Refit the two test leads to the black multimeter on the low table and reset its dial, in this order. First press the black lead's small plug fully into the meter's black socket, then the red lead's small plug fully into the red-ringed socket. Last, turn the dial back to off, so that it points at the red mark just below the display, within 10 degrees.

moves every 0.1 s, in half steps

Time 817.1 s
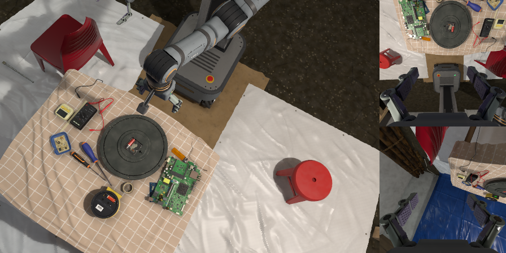C573 R447760443431554452571537440106e501703546 L500720335500600500413500548106e552689392

R503498501500500500460 L503498501
R498494494499506496460 L528498479497494497500
R492488484498514488460 L565500441495486493500
R482480464493526475460 L597496412492480490500
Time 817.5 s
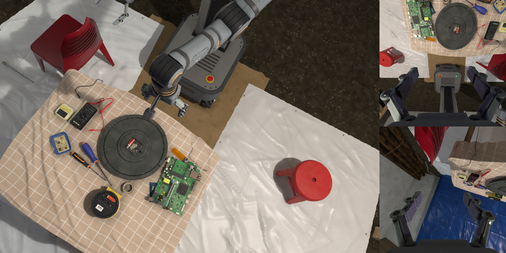C573 R446759441431556455569532435087e502705545 L507720328503600498410503544106e554689389

R474472448490538461460 L611490403492478490500
R469464435486546452460 L609478408490478491500
R465462430486552445473 L603470416488480492500
R466460427485554444500 L598462425488480492500
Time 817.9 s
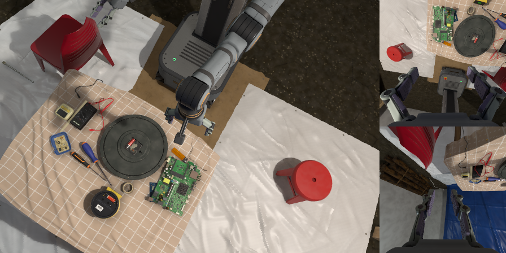C573 R440754429439573469552507415038e492717530 L526716311509599493405511531106e563687380

R466458425487554443500 L594456431489482493500
R466458425488554445500 L589452436489482493500
R465456423486554445500 L584450440490484495500
R465456423485554444500 L578448447490484495500
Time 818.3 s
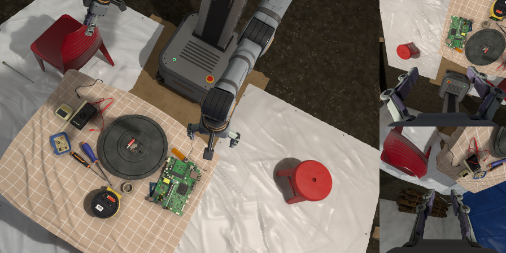C573 R433747415460589479518486403038e478724504 L542708299513598488403516519106e570683373

R465454423485554444500 L574444453490484497500
R466454425486554445500 L568444459491486499500
R466454425484554446500 L561444464493488498500
R465456423484554446500 L556446468493490498500
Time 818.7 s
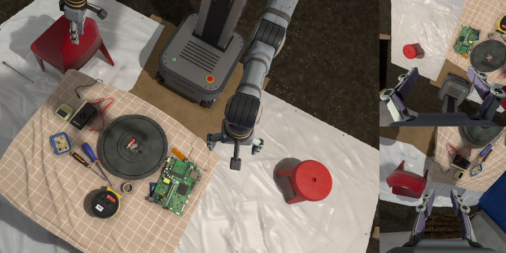C573 R426739401487597480477478405038e466719481 L554698291516598484402517510106e576677368

R465456423484556446500 L550446475494490500500
R465456423484556446500 L544450479492490501500
R465454423484556446500 L539454483494492500500
R463456424485554448500 L533458485494494500500
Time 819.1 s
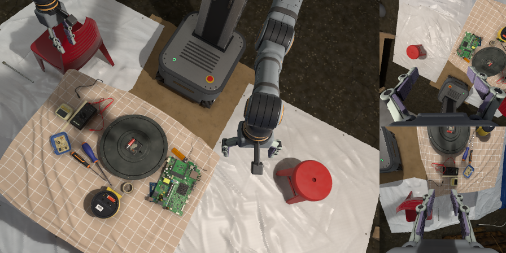C573 R420731386514595472439486422038e459708465 L562689287516597481402517504106e579671366

R464458428485552450500 L528462489496494501500
R470464438486544458500 L521468492496496501500
R479472455489534470500 L514474497
R488484473494522483500 L508482499498498501500
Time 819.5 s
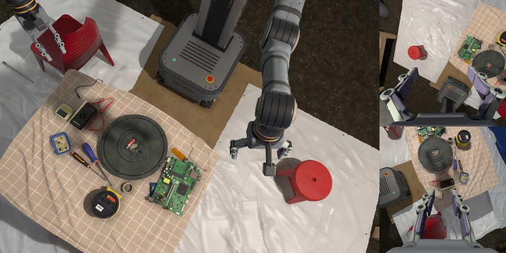C573 R414725376529587460419500441038e454696455 L565684285516597480401516501106e581667365

hold
hold
hold
hold
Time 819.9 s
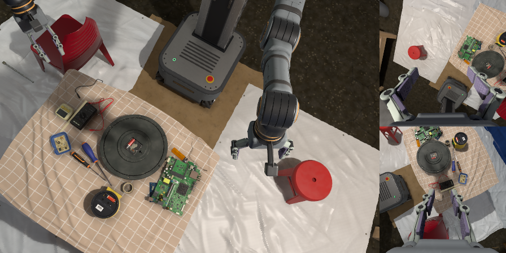C573 R414725375529586458418501443038e454695454 L565683285516597479401516500106e581666364

hold
hold
R501498504 L504498505
R501496504
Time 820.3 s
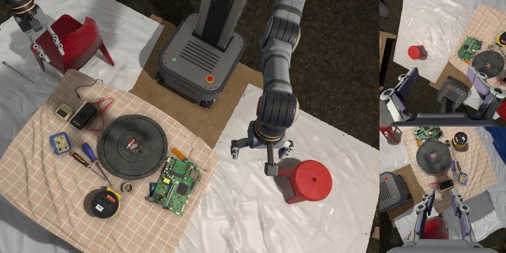C573 R414725375529586458418500443038e454695454 L565683285516597479401516500106e581667364

L504498505
R503496503
hold
hold
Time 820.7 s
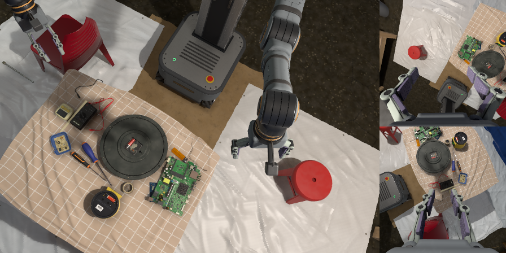C573 R414725375529586458418500443038e454695455 L565683285516597479401516500106e581667364

hold
R503500501 L501500504
R503506501e500504496 L501506504e498504501
R503514501e500514496 L501514504e500512500
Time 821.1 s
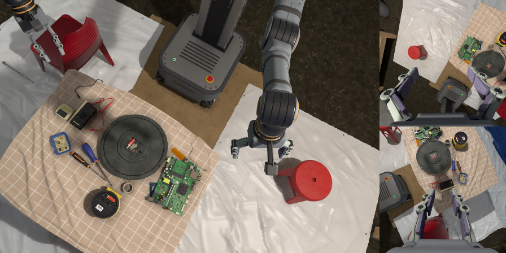C573 R414726375529586458418500443038e454696455 L565684286516597479401516500106e581668364

R501524502e500524496 L503524503e500522500
R501530502e500532496 L503532501e500530500
R501540502e500540496 L503540501e500538500
R503548501e500546496 L501548502e498544501
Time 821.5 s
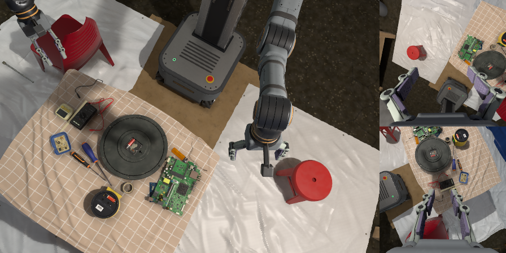C573 R414732375529586458418500443038e454702455 L565691285516597479401516500106e581674364

R503556501e501550497 L501556504e500552500
R503560501e501552497 L501560504e500556500
R503560503e501552497 L503560503e500556500
R503552503e501550497 L503554501e500550500
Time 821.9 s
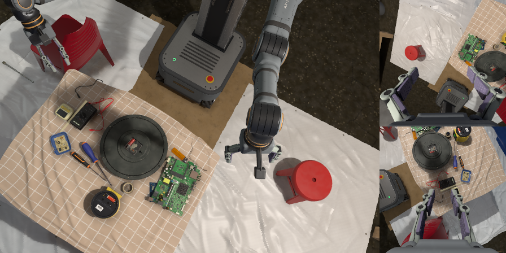C573 R414744375529586458418500443038e454712455 L565702285516597479401516500106e581684365

R501548502e501548497 L503550501e500548500
R501546502e500548496 L501548504e498546501
R501548502e500548496 L501548504e498548501
R503548501e500548496 L501550504e498548501
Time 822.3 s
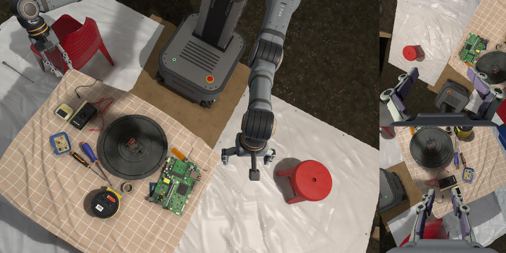C573 R414753375529586458418500443038e454721455 L565711286516597479401516500106e581694365

R503550501e501548497 L503552501e500548500
R503548501e501548497 L503550501e500546500
R501548502e501548497 L503550501e500546500
R501550502e501548497 L501550504e498548501
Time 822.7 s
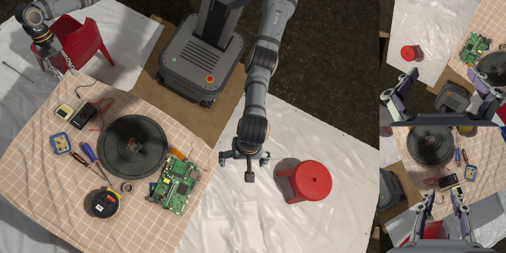C573 R414762375529586458418500443038e454731455 L565721285516597479401516500106e581703365

R501548502e501548497 L501548504e498548501
R503548501e501548497 L501548502e498548501
R503546501e501548497 L501546502e500544500
R503548501e501548497 L501548502e500546500
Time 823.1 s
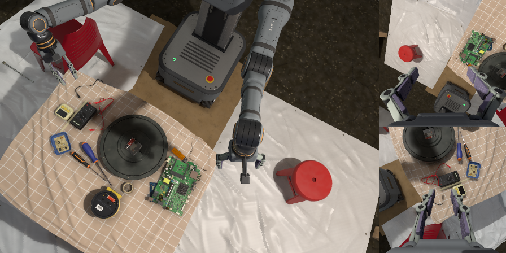C573 R414772375529586458418500443038e454740455 L565730285516597479401516500106e581713365

R501546502e501548497 L503546503e500546500
R501550502e501550497 L503552503e500550500
R501550502e501550497 L503552501e500550500
R503550501e501550497 L501552502e500548500
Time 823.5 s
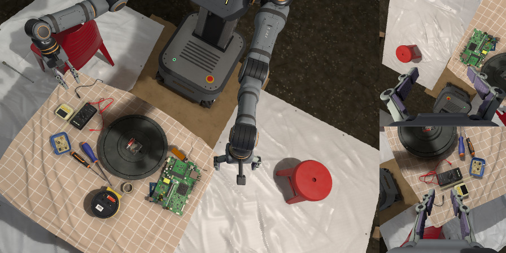C573 R414781375529586458418500443038e454750455 L565740285516597479401516500106e581722365

R503546501e501548497 L501548502e498546501
R503548501e501548497 L501548502e500546500
R501548502e501548497 L501548502e500548500
R501548502e501548497 L501548502e500548500
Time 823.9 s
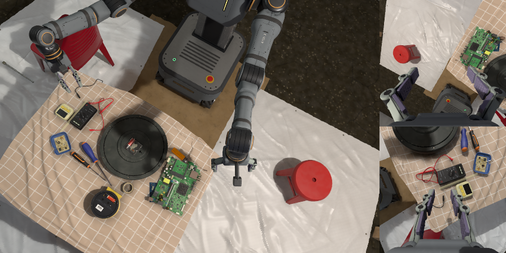C573 R414791375529586458418500443038e454759455 L565749285516597479401516500106e581732365

R501546502e501548497 L501548502e500548500
R503548501e501548497 L503548503e500548500
R503546501e501548497 L503546503e500546500
R503544501e501546497 L503544501e500544500
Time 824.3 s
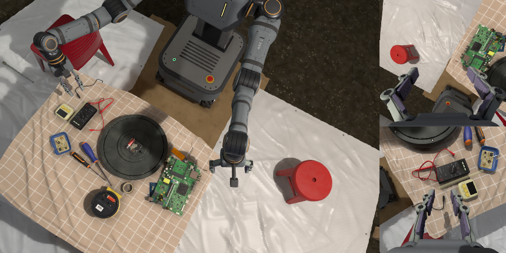C573 R414800375529586458418500443038e454768455 L565758286516597479401516500106e581741365

R501538502e499544496 L501538502e497538499
R501530502e499538496 L501530502e497532499
R501520502e499526496 L501520502
R501510502e500512496 L503512501
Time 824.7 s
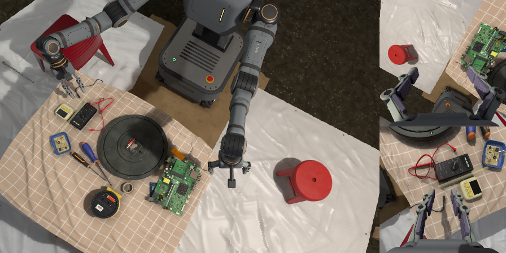C573 R414805375529586458418500443038e454776454 L565764285516597479401516500106e581747364

hold
hold
R502500499
hold
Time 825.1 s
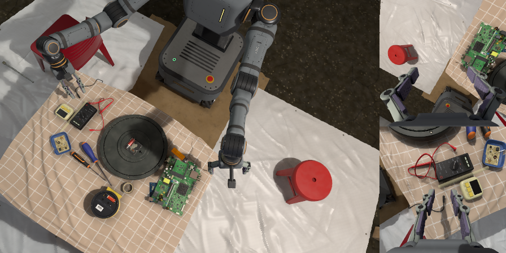C573 R414806375529586458418500443038e454776454 L565764285516597479401516500106e581748364

hold
hold
R501510502498502501474
R501524502
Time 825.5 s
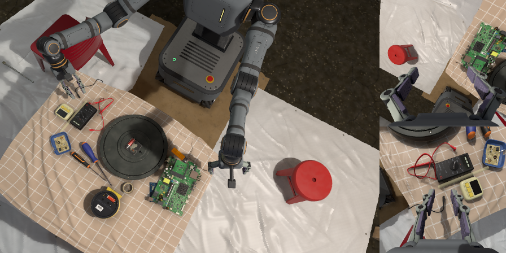C573 R414807375529586458417500444038e454776454 L566764285516597479401516500106e581748364

R499536503500504500500
R498536501500504500500
R498530501
R501520502
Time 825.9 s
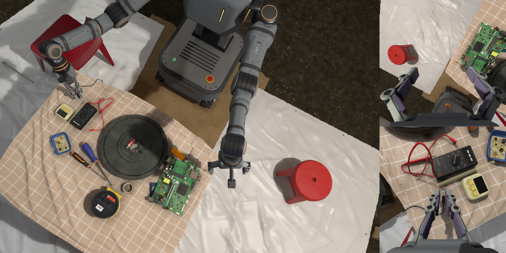C573 R413813375528586457416500445012e455779455 L566764285516597479401516500106e581748364

R501514502
R503514501
hold
hold
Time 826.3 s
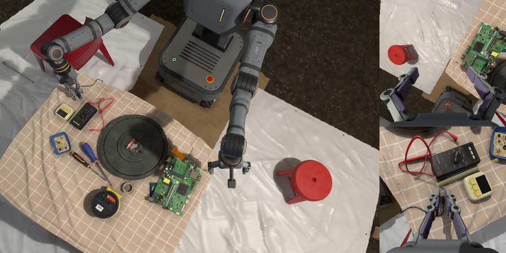C573 R414816375528586457416500445012e455779456 L566764285516597479401516500106e581748364

hold
hold
hold
R499498503
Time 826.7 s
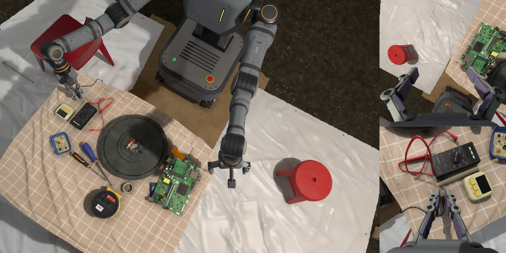C573 R414816375528586457416500445012e455779456 L566764285516597479401516500106e581748364

R496500501500500500488
hold
hold
hold
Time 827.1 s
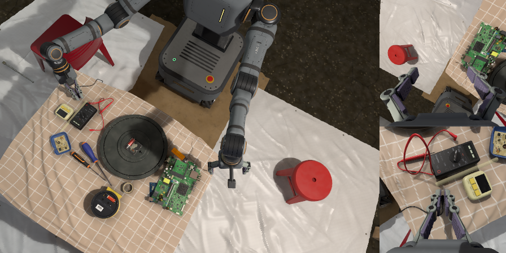C573 R413816375528586457416500445007e455779455 L565764285516597479401516500106e581748364

hold
hold
R503494501
R503480501497500499500
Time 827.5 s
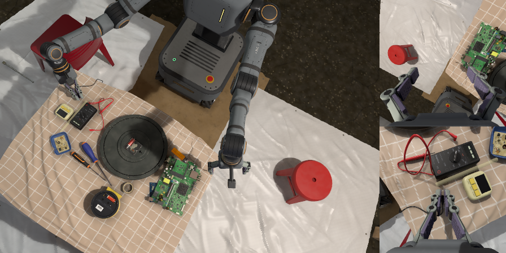C573 R413816375528586457416500445006e455779455 L565764285516597479401516500106e581748364

R503464501495500498500
R505450496494500496500
R510446488492498495500
R518458463488496492500
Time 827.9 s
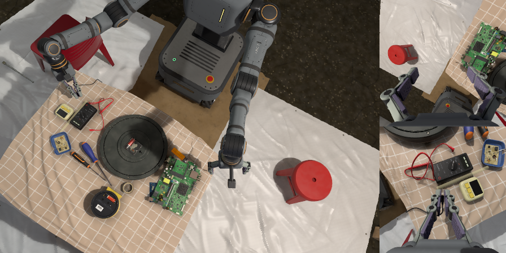C573 R414807373530583454416500445006e454778456 L566764285516597479401516500106e581748364

R528476444486496490500
R531490439486498492500
R525496452489500493500
R513498472
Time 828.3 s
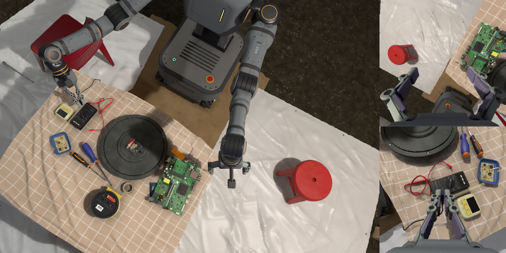C573 R419806363536578448417500444006e456775450 L566764285516597479401516500106e581748364

R507498489
hold
hold
hold
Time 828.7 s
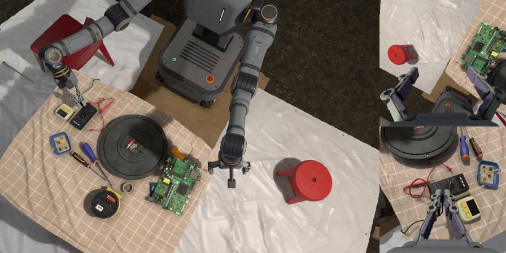C573 R419806362536577448417500444006e456774449 L565764285516597479401516500106e581748364

L501498502
hold
hold
hold
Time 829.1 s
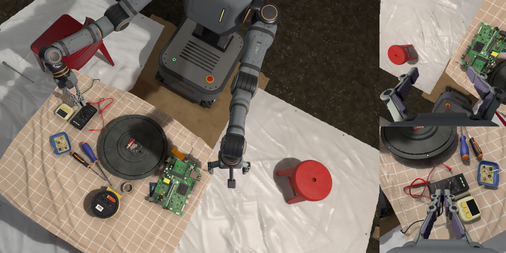C573 R419806362536577448417500444006e456774449 L565764285516597479401516500106e581748364

hold
hold
hold
R503500497502500506500
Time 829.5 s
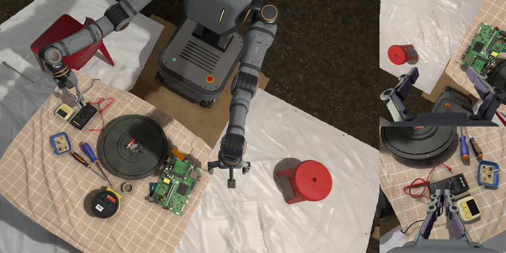C573 R419806362536577448417500444006e456774449 L565764285516597479401516500106e581748364

R505502492505500509500
R507504491505500509500
R506508493503500507500
R504512499
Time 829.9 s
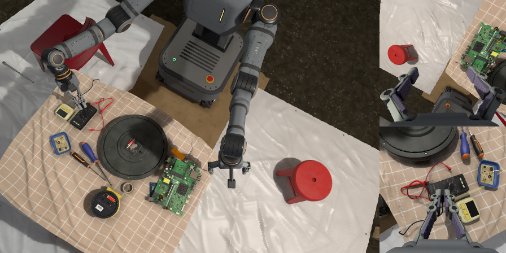C573 R420807361532581450417497444006e457775447 L565764285516597479401516500106e581748364

R503514501
R501512502
R501510502
R501508502
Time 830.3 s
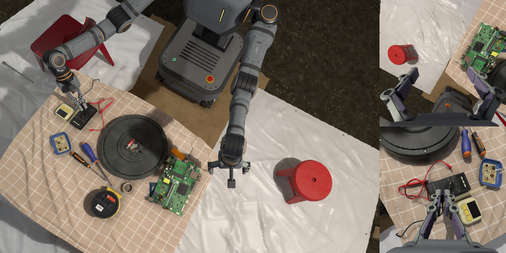C573 R420810361531581450417497444006e458776448 L565764285516597479401516500106e581748364

R501508502
hold
hold
R502504499
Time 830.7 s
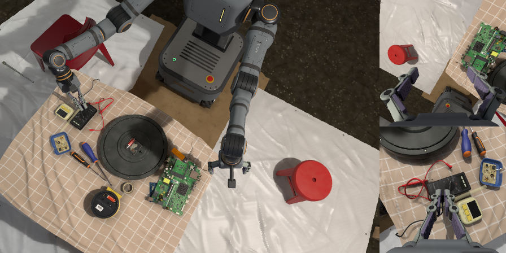C573 R420810361531580449417497444006e458775448 L566764286516597479401516500106e581748364

R503500501
R503496501
R503494501
hold
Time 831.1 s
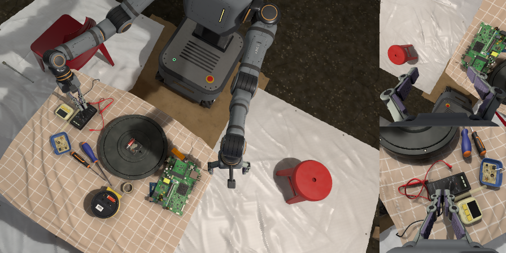C573 R420810361531581450417497444006e458776448 L565764285516597479401516500106e581748364

hold
R500494500
hold
hold
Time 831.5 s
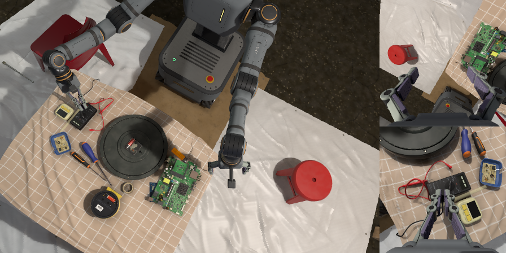C573 R420809361531581450417497444006e458775448 L565764285516597479401516500106e581748364

R501496502500500500500
hold
R503500501
R503500501500500500515
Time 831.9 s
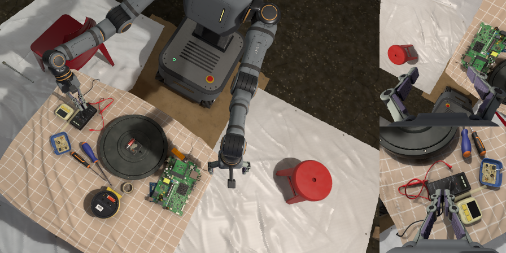C573 R420810361531581450417497444006e458775447 L565764285516597479401516500106e581748364

R503500501500500500506
R501498502
hold
hold
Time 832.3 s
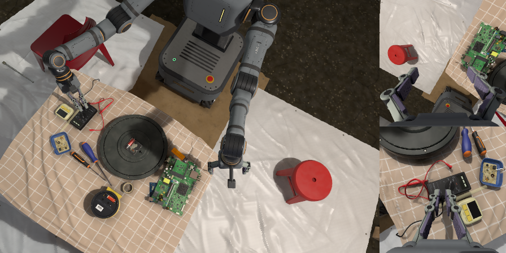C573 R420810361531581450417497444012e458775447 L565764285516597479401516500106e581748364

hold
R502480499
R505464496501498502500
R507462491504492509500
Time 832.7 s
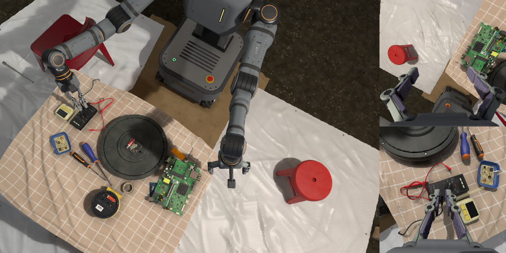C573 R420806360531581451418497443012e458774447 L565764285516597479401516500106e581748364

R508474488507484519500
R510486486510478526500
R511492483514476531500
R510494481515474533500
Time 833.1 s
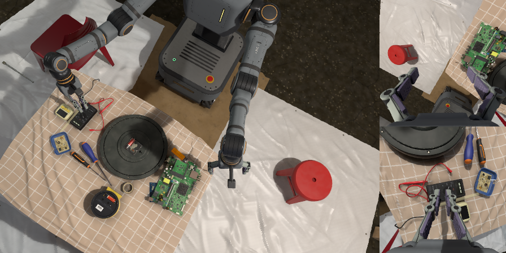C573 R421804357523589460428488432012e460771441 L565764285516597479401516500106e581748364

R511496479515474533500
R511498479512474532500
R513498478512474532500
R511498479512474532500
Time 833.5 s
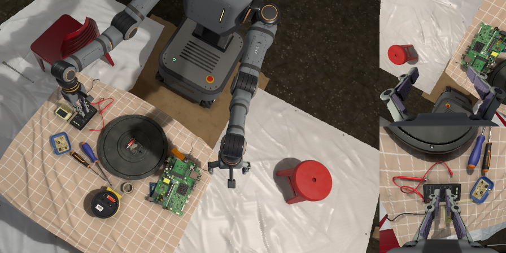C573 R423804353510595471443481420012e465767434 L565764285516597479401516500106e581748364

R511496479513474534500
R511498479513476534500
R511498479513476534500
R511498479512476532500
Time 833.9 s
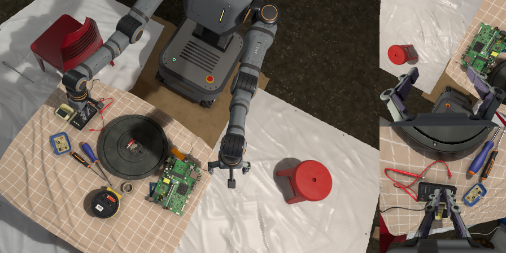C573 R425804349494598479461479410012e470764429 L565764285516597479401516500106e581748364

R511498479514474531500
R511496477512474532500
R511496477513474534500
R511498479513474534500
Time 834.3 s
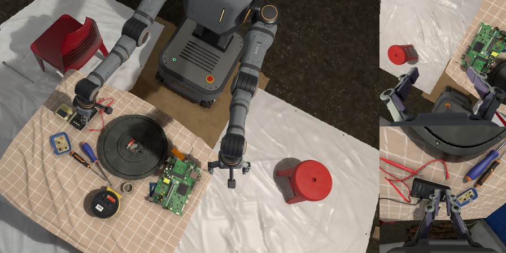C573 R427804344477596485481481404012e476762424 L565764285516597479401516500106e581748364

R511498479512474532500
R509498479512476532500
R508500482512476532500
R509500484513474534500
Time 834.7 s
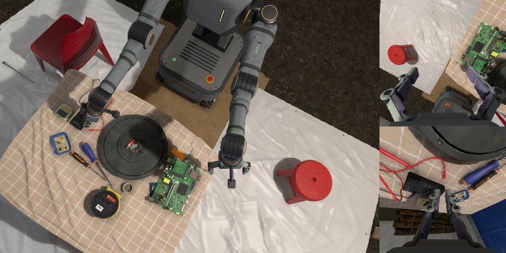C573 R428804340460591488500487401012e482762421 L566764285516597479401516500106e581748364

R508502486512474532500
R506508487512476532500
R506512487511478528500
R504516494510482522500
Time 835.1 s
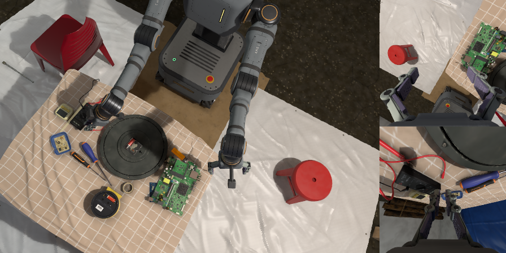C573 R429806337446583488517497402012e488765421 L566764285516597479401516500106e581748364

R502510499506486517500
hold
hold
R501498502
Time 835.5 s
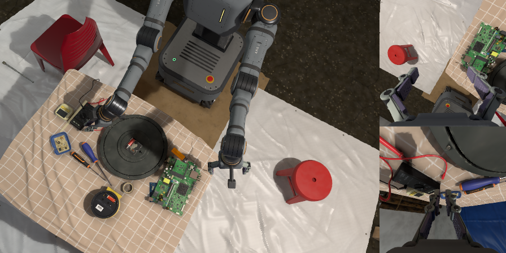C573 R429807337442580487522500402012e490768421 L566764285516597479401516500106e581748364

hold
hold
R501514502500498500500
R499530503500496500500
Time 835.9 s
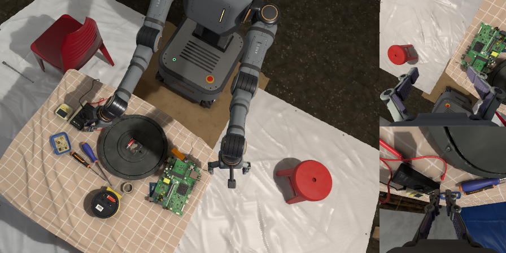C573 R429809337442580486523500403012e490768421 L566764285516597479401516500106e581748364

R500538504500494500500
R500532504
R501524504
R501520504
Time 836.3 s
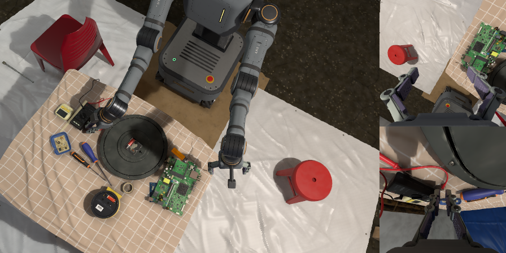C573 R429815337442580485525500403012e490770422 L566764285516597479401516500106e581748364

R501512502
hold
hold
hold
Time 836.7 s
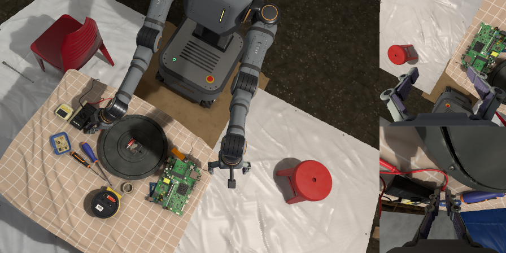C573 R429816337442580485525500403012e490770422 L566764285516597479401516500106e581748364

R500498504
R500500504500500500488
hold
R500500504
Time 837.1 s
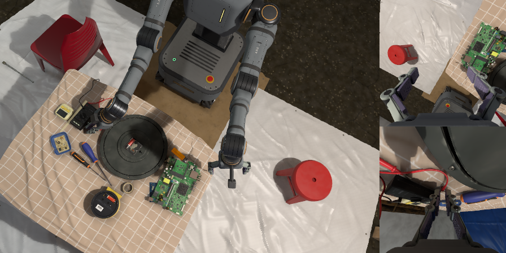C573 R429816337442580485525500403008e490770422 L566764285516597479401516500106e581748364

hold
hold
hold
R500496504
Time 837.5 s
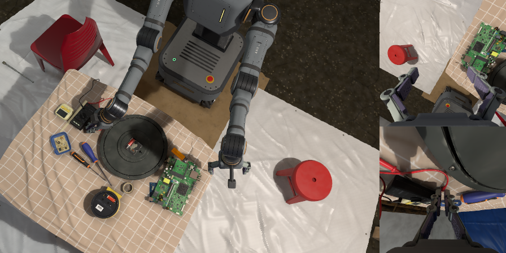C573 R429816337442580485525500403006e490771422 L566764285516597479401516500106e581748364

R500484504
R500466504499500503500
R500450506498500505500
R500446513498502507500
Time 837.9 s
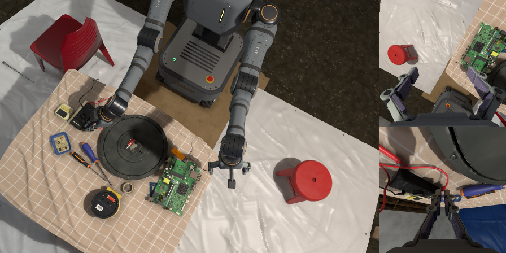C573 R429810338441579484525499403006e490772423 L566764285516597480401516501106e581748364

R497458533498502507500
R494472558498504507500
R491488578498504507500
R490496587501504508500
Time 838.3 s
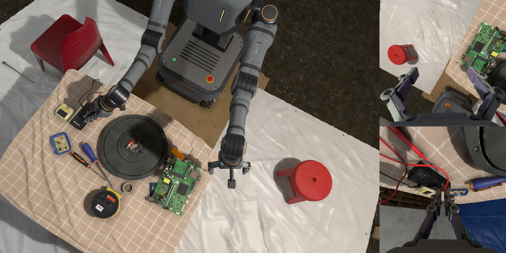C573 R428805348437576484524499403006e494782428 L566764285516597480401516500106e581748364

R489500590501504508500
R489502585501504508500
R491502572500504506500
R493502554
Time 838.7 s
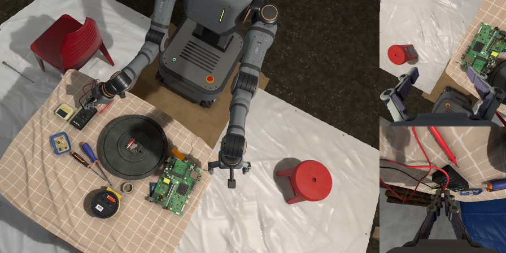C573 R427806362434573484522499403006e498794438 L566764285516597480401516500106e581748364

R495500532501502504500
hold
hold
hold
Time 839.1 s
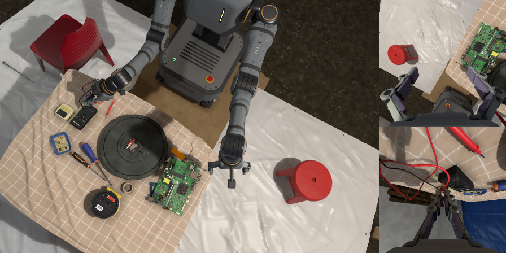C573 R426806365433573486522500402006e498796440 L566764285516597479401516500106e581748364

hold
R501498502
hold
hold
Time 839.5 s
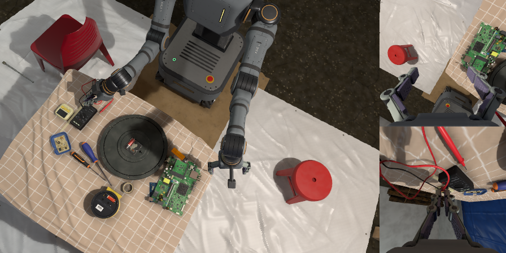C573 R426806365433573485522500402006e498796440 L565764285516597479401516501106e581748364

hold
hold
hold
hold
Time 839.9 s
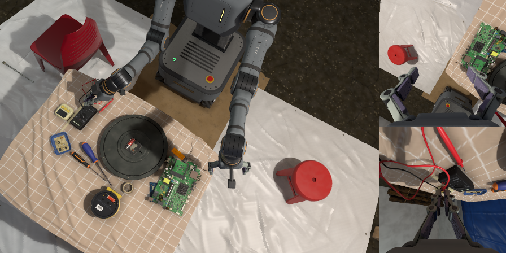C573 R426806365433573485522500402006e498796440 L566764285516597479401516500106e581748364

hold
hold
hold
hold
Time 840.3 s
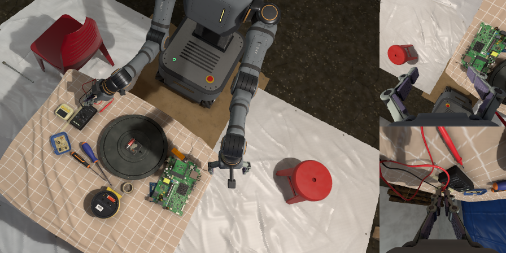C573 R426806365433573485522500402006e498796440 L566764285516597479401516500106e581748364

hold
hold
hold
hold
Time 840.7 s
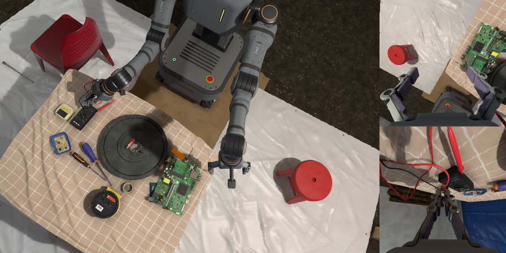C573 R426806365433573485522500402006e498796440 L566764285516597479401516500106e581748364

hold
hold
hold
hold
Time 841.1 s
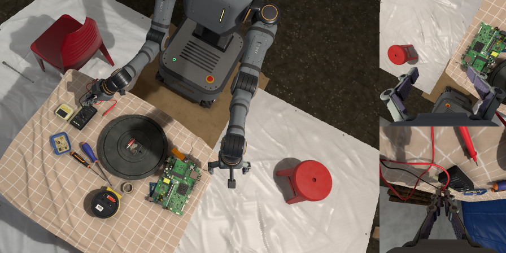C573 R426806365433573485522500402006e498796440 L566764285516597479401516500106e581748364

hold
hold
hold
R496500500493500498500
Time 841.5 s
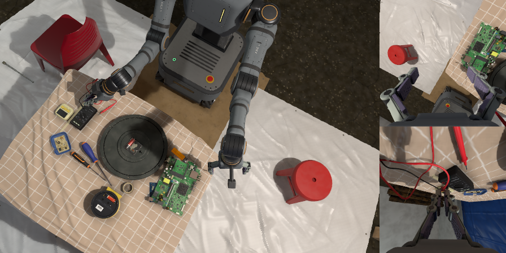C573 R426806365433573485522500402006e498796440 L566764285516597479401516500106e581748364

R490502497490500495500
R489504500490500495500
R493506498493500498500
R498510501496500500500
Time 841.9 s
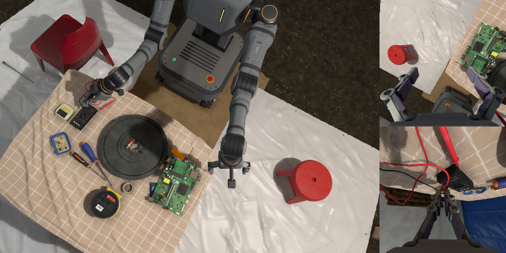C573 R425807364434573481521494402006e496797441 L566764285516597479401516500106e581748364

R498514501
R499514503
R501512502
R501508502
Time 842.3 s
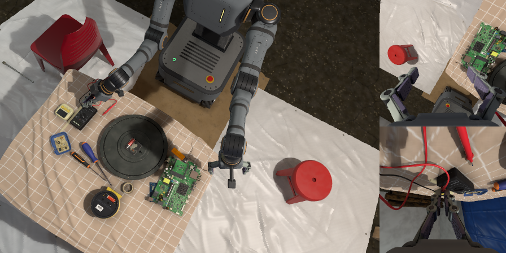C573 R424810364434573481521493402006e497798442 L566764285516597479401516500106e581748364

R501510502
hold
hold
R500506500
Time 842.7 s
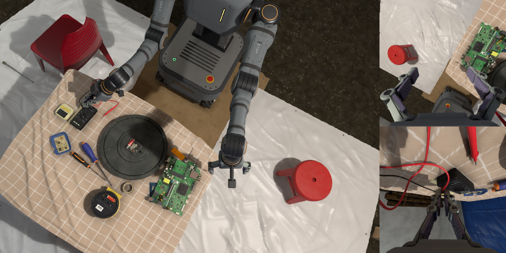C573 R424810364434572481521493403006e497798443 L566764285516597479401516500106e581748364

R500502500
R500498500
R500494500
hold
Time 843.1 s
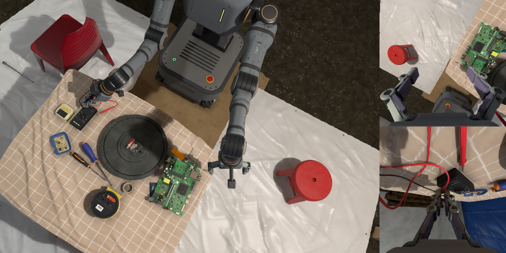C573 R424810364434573481521494402006e497798442 L565765285516597480401516500106e581748364

hold
hold
R501496502
hold
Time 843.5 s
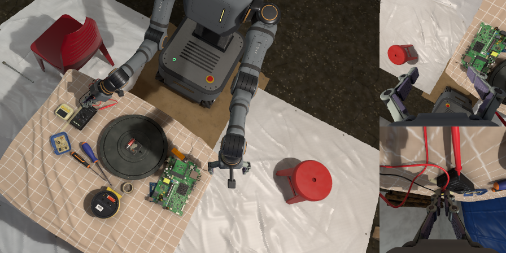C573 R424809364434573481521494402006e496798442 L565764285516597479401516500106e581748364

hold
hold
hold
R500496500
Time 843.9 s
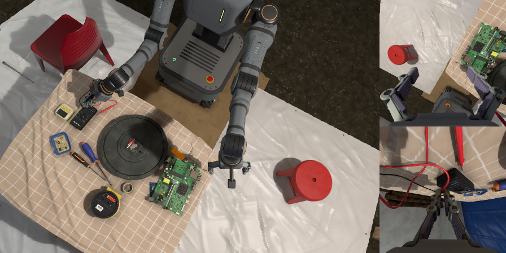C573 R424809364434573481521494402006e497798442 L565764285516597479401516500106e581748364

hold
hold
hold
hold
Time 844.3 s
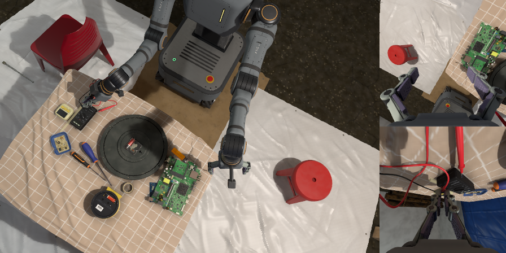C573 R424809364434573481521494402006e496797442 L565764285516597479401516500106e581748364

hold
R501498502
R501500502500500500514
R501500502500500500506
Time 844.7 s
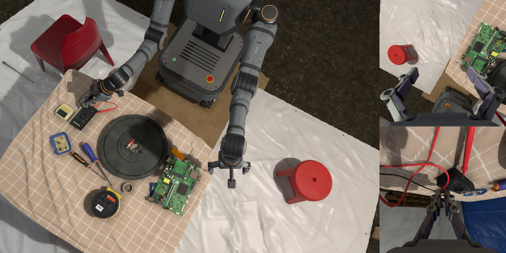C573 R424809364434573481521494402010e496798442 L566764285516597479401516500106e581748364

hold
hold
hold
hold
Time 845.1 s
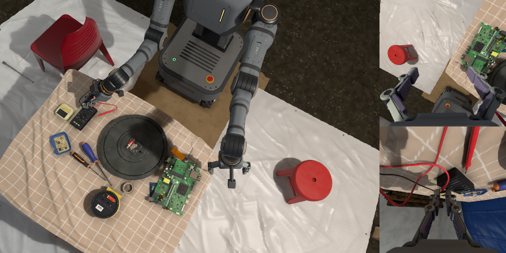C573 R424809364434573481521494402013e497798442 L566764285516597479401516500106e581748364

hold
hold
hold
hold
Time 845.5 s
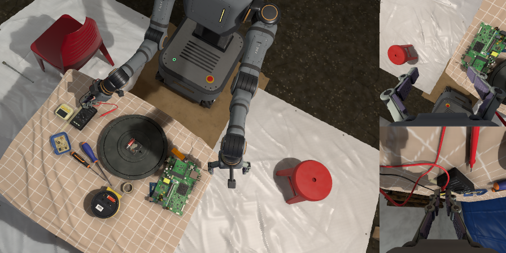C573 R425809364434573481521494402013e497798442 L566764285516597479401516500106e581748364

hold
hold
hold
hold
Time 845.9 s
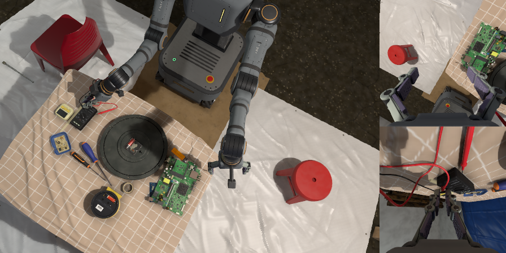C573 R425809364434573481521494402013e497798442 L566764285516597479401516500106e581748364

hold
R497480497
R495464493499502496504
R494464489488520474500
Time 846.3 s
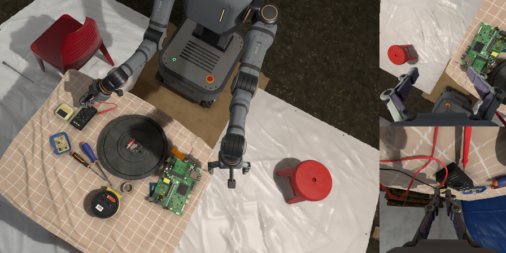C573 R424806363435574481520493402015e496796441 L566764285516597479401516500106e581748364

R494478489476542447500
R492490486467558429500
R492494484464562422500
R492496479463564418500
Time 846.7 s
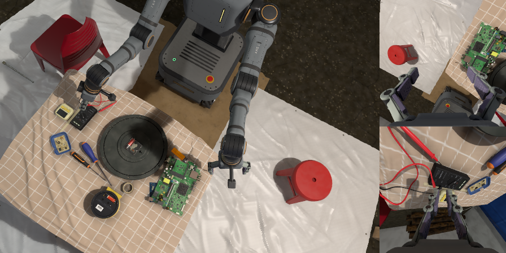C573 R423805360465592482478474406017e481785436 L565764285516597479401516501106e581748364

R492496478463564418500
R492496478463566418500
R492496479463564418500
R493498481463562420500
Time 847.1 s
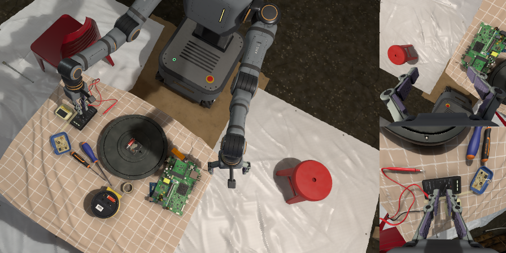C573 R421805355504594467431479431017e467774437 L565764285516597479401516501106e581748364

R493500481466560425500
R494504485471548440500
R496508489479534456500
R498508494486520475500
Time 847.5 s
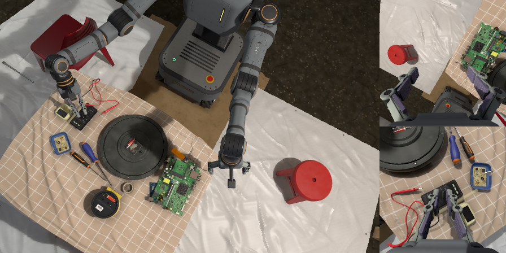C573 R420806353524582448410499456017e460772442 L565764285516597479401516500106e581748364

hold
hold
hold
hold
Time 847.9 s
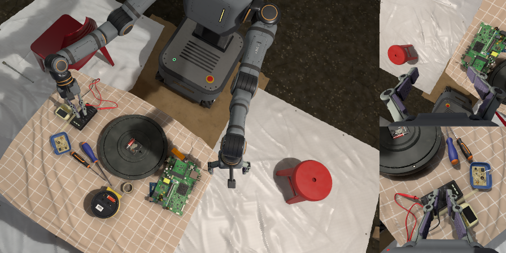C573 R420806352525581446409500458017e460772443 L565764285516597479401516500106e581748364

hold
hold
R503498501
hold
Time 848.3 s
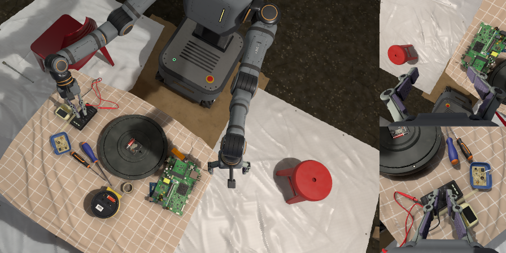C573 R420806352525581446409500458017e460772443 L565764285516597479401516500106e581748364

hold
hold
hold
hold
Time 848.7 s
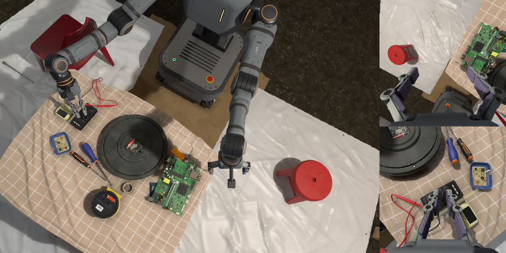C573 R420806352525581446409500458017e460773443 L565764285516597479401516500106e581748364

hold
hold
hold
hold
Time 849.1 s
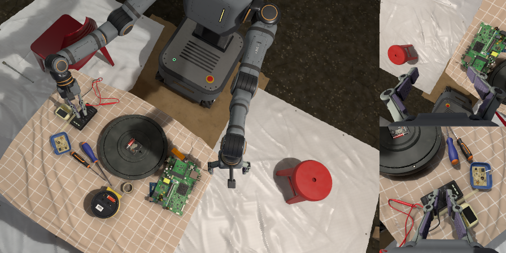C573 R420806352525581446409500458017e460773443 L565764285516597479401516500106e581748364

hold
hold
hold
hold
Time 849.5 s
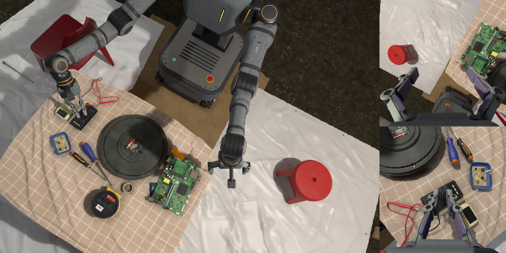C573 R420806352525581446409500458017e460773443 L565764285516597479401516500106e581748364

hold
hold
hold
hold
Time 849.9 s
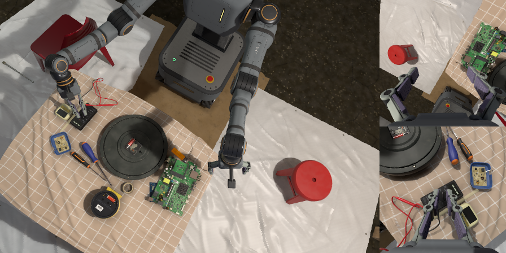C573 R420806352525581446409500458017e460773443 L565764285516597479401516500106e581748364

R503508501
R504518500
R505524502
R503520503
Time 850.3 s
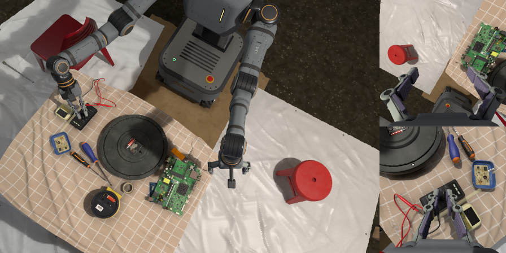C573 R420810352525581446409500458017e460773443 L565764285516597479401516500106e581748364

R503512501501500502500
hold
hold
R501498502500500500484
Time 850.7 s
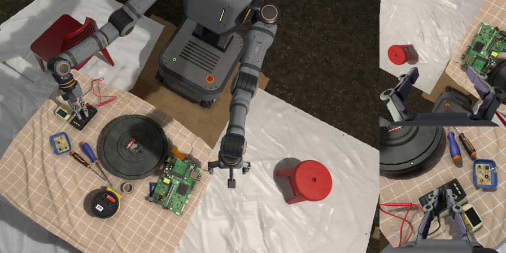C573 R420811352524581447409500458017e460774443 L565764285516597479401516500106e581748364

hold
hold
hold
hold
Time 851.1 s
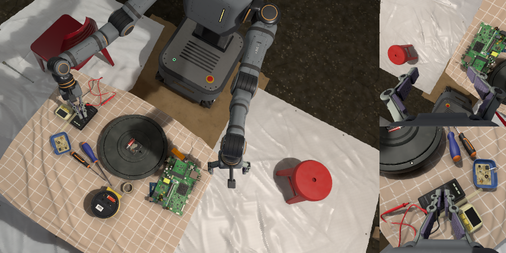C573 R420811352525581447409500458006e460774443 L565764285516597479401516500106e581748364

R501502502
R501504502
R501506502500506500500
R501506502500514500500
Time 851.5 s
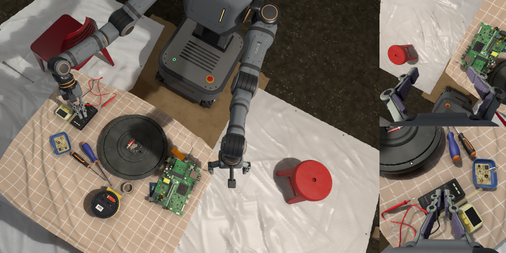C573 R420811352523581446408500460006e460774443 L566764286516597479401516500106e581748364

R501506502500524500500
R503506503502532499500
R503506503502538499500
R503506503500542500500
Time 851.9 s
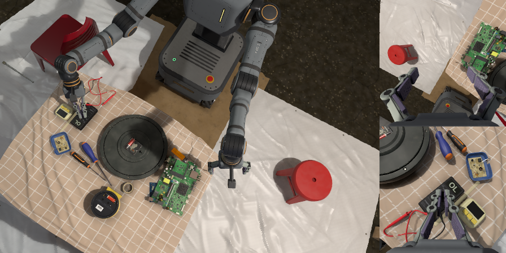C573 R421811352511581442402499480006e463781447 L566764285516597479401516500106e581748364

R503506503499544498500
R503506503499544498500
R504506500501542497500
R504506500501542497500
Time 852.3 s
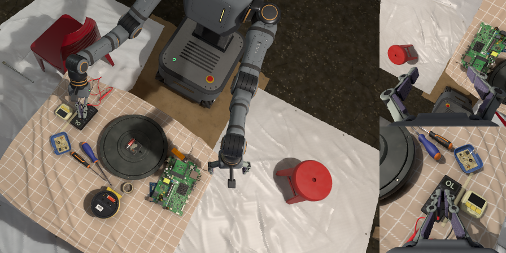C573 R421811352495581441400499507006e468788450 L565764285516597479401516500106e581748364

R504506500501542497500
R504506500501544497500
R504506500501544497500
R504506500499542498500
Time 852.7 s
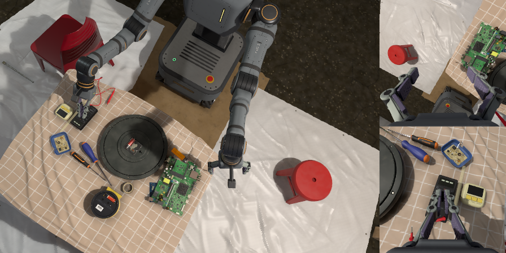C573 R421811352479581445406499535006e473792449 L566764285516597479401516500106e581748364

R504506500499540498500
R504506500499538498500
R504506500501530497500
R504506500501522497500
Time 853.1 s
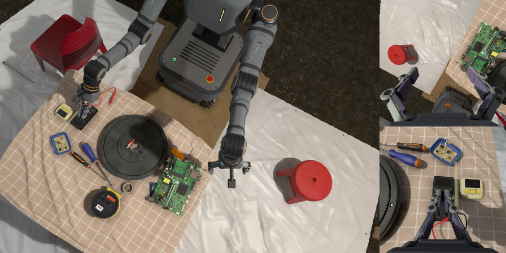C573 R421811352467580451416499554006e478793446 L566764285516597479401516500106e581748364

hold
hold
hold
hold
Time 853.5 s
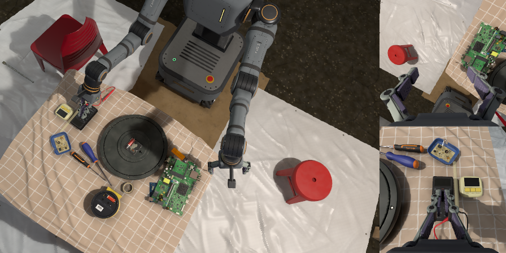C573 R421811352465580452418499557006e479793445 L565764285516597479401516500106e581748364

R503502501499500498514
R503498501499500498510
hold
R503496501501500497508
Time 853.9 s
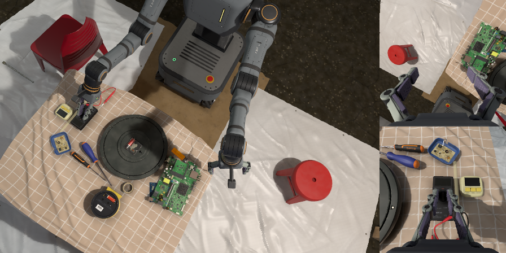C573 R421811352466581452418500557020e479793445 L566764285516597479401516500106e581748364

R503482501
R503464503500500500540
R509438514
R519420527 L501498504
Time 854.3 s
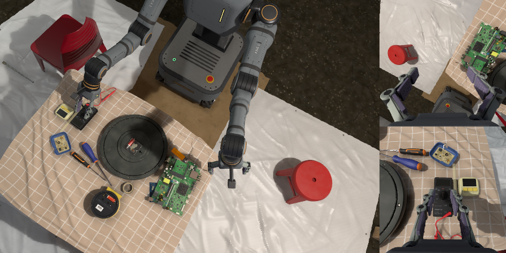C573 R423804353466581452418500557043e479792445 L565764285516597479401516500106e581748364

R528414541
R533420547
R528438541
R520456531
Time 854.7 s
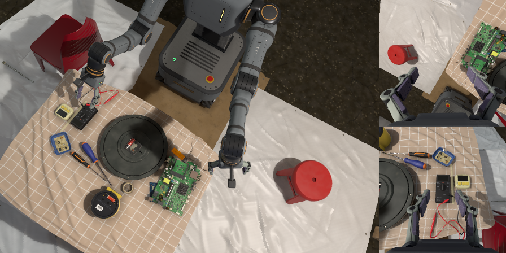C573 R428790361466580451418500557060e479793445 L566764286516597480401516500106e581748364

R511476517
hold
hold
hold
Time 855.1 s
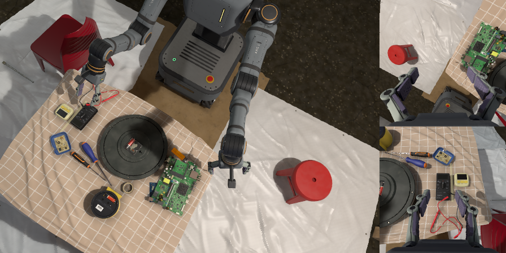C573 R429788362466581452418500557060e478793445 L566764286516597479401516500106e581748364

hold
hold
hold
hold
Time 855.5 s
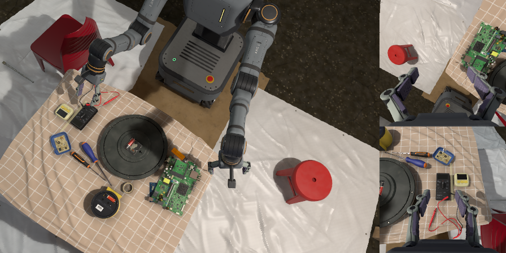C573 R429788362466581452418500557060e478793445 L566764286516597479401516500106e581748364

hold
hold
hold
hold
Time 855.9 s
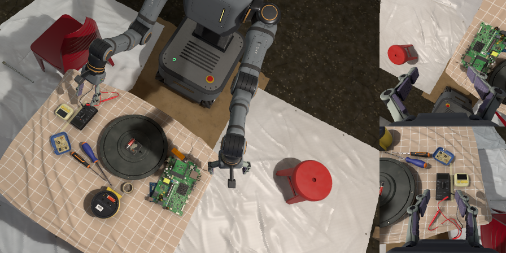C573 R429788362466581452418500557060e478793445 L566764286516597479401516500106e581748364

hold
hold
hold
hold
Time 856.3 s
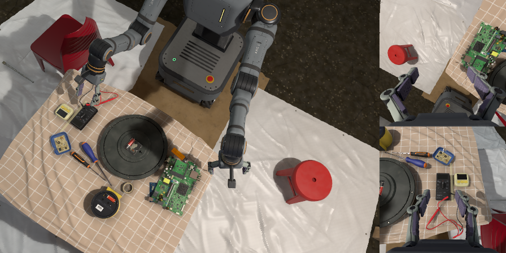C573 R429788362466581452418500557060e478793445 L566764286516597479401516500106e581748364

hold
hold
hold
hold
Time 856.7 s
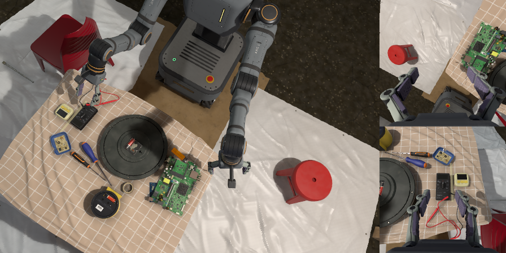C573 R429788362466581452418500557060e478793445 L566764286516597479401516500106e581748364

hold
hold
hold
hold
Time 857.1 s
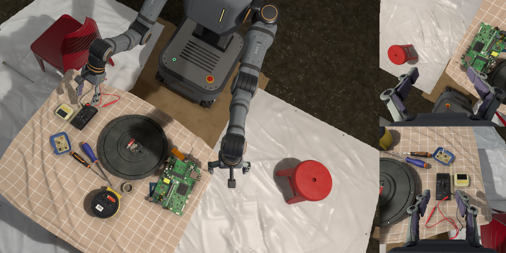C573 R429788362466581452418500557060e478793445 L566764286516597479401516500106e581748364

hold
hold
hold
hold
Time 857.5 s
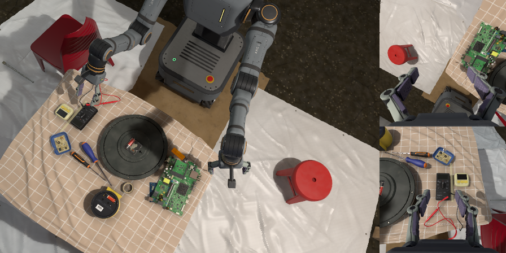C573 R429788362466581452418500557060e478793445 L566764286516597479401516500106e581748364

hold
hold
hold
hold
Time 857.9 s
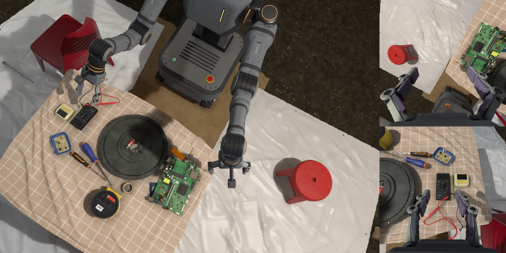C573 R429788362466581452418500557060e478793445 L566764286516597479401516500106e581748364

hold
hold
hold
hold
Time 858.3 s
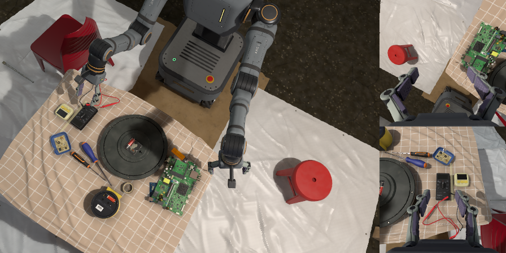C573 R429788362466581452418500557060e478793445 L566764286516597479401516500106e581748364

hold
hold
hold
hold
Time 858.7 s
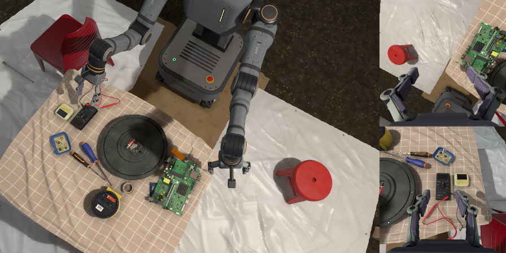C573 R429788362466581452418500557060e478793445 L566764286516597479401516500106e581748364

done
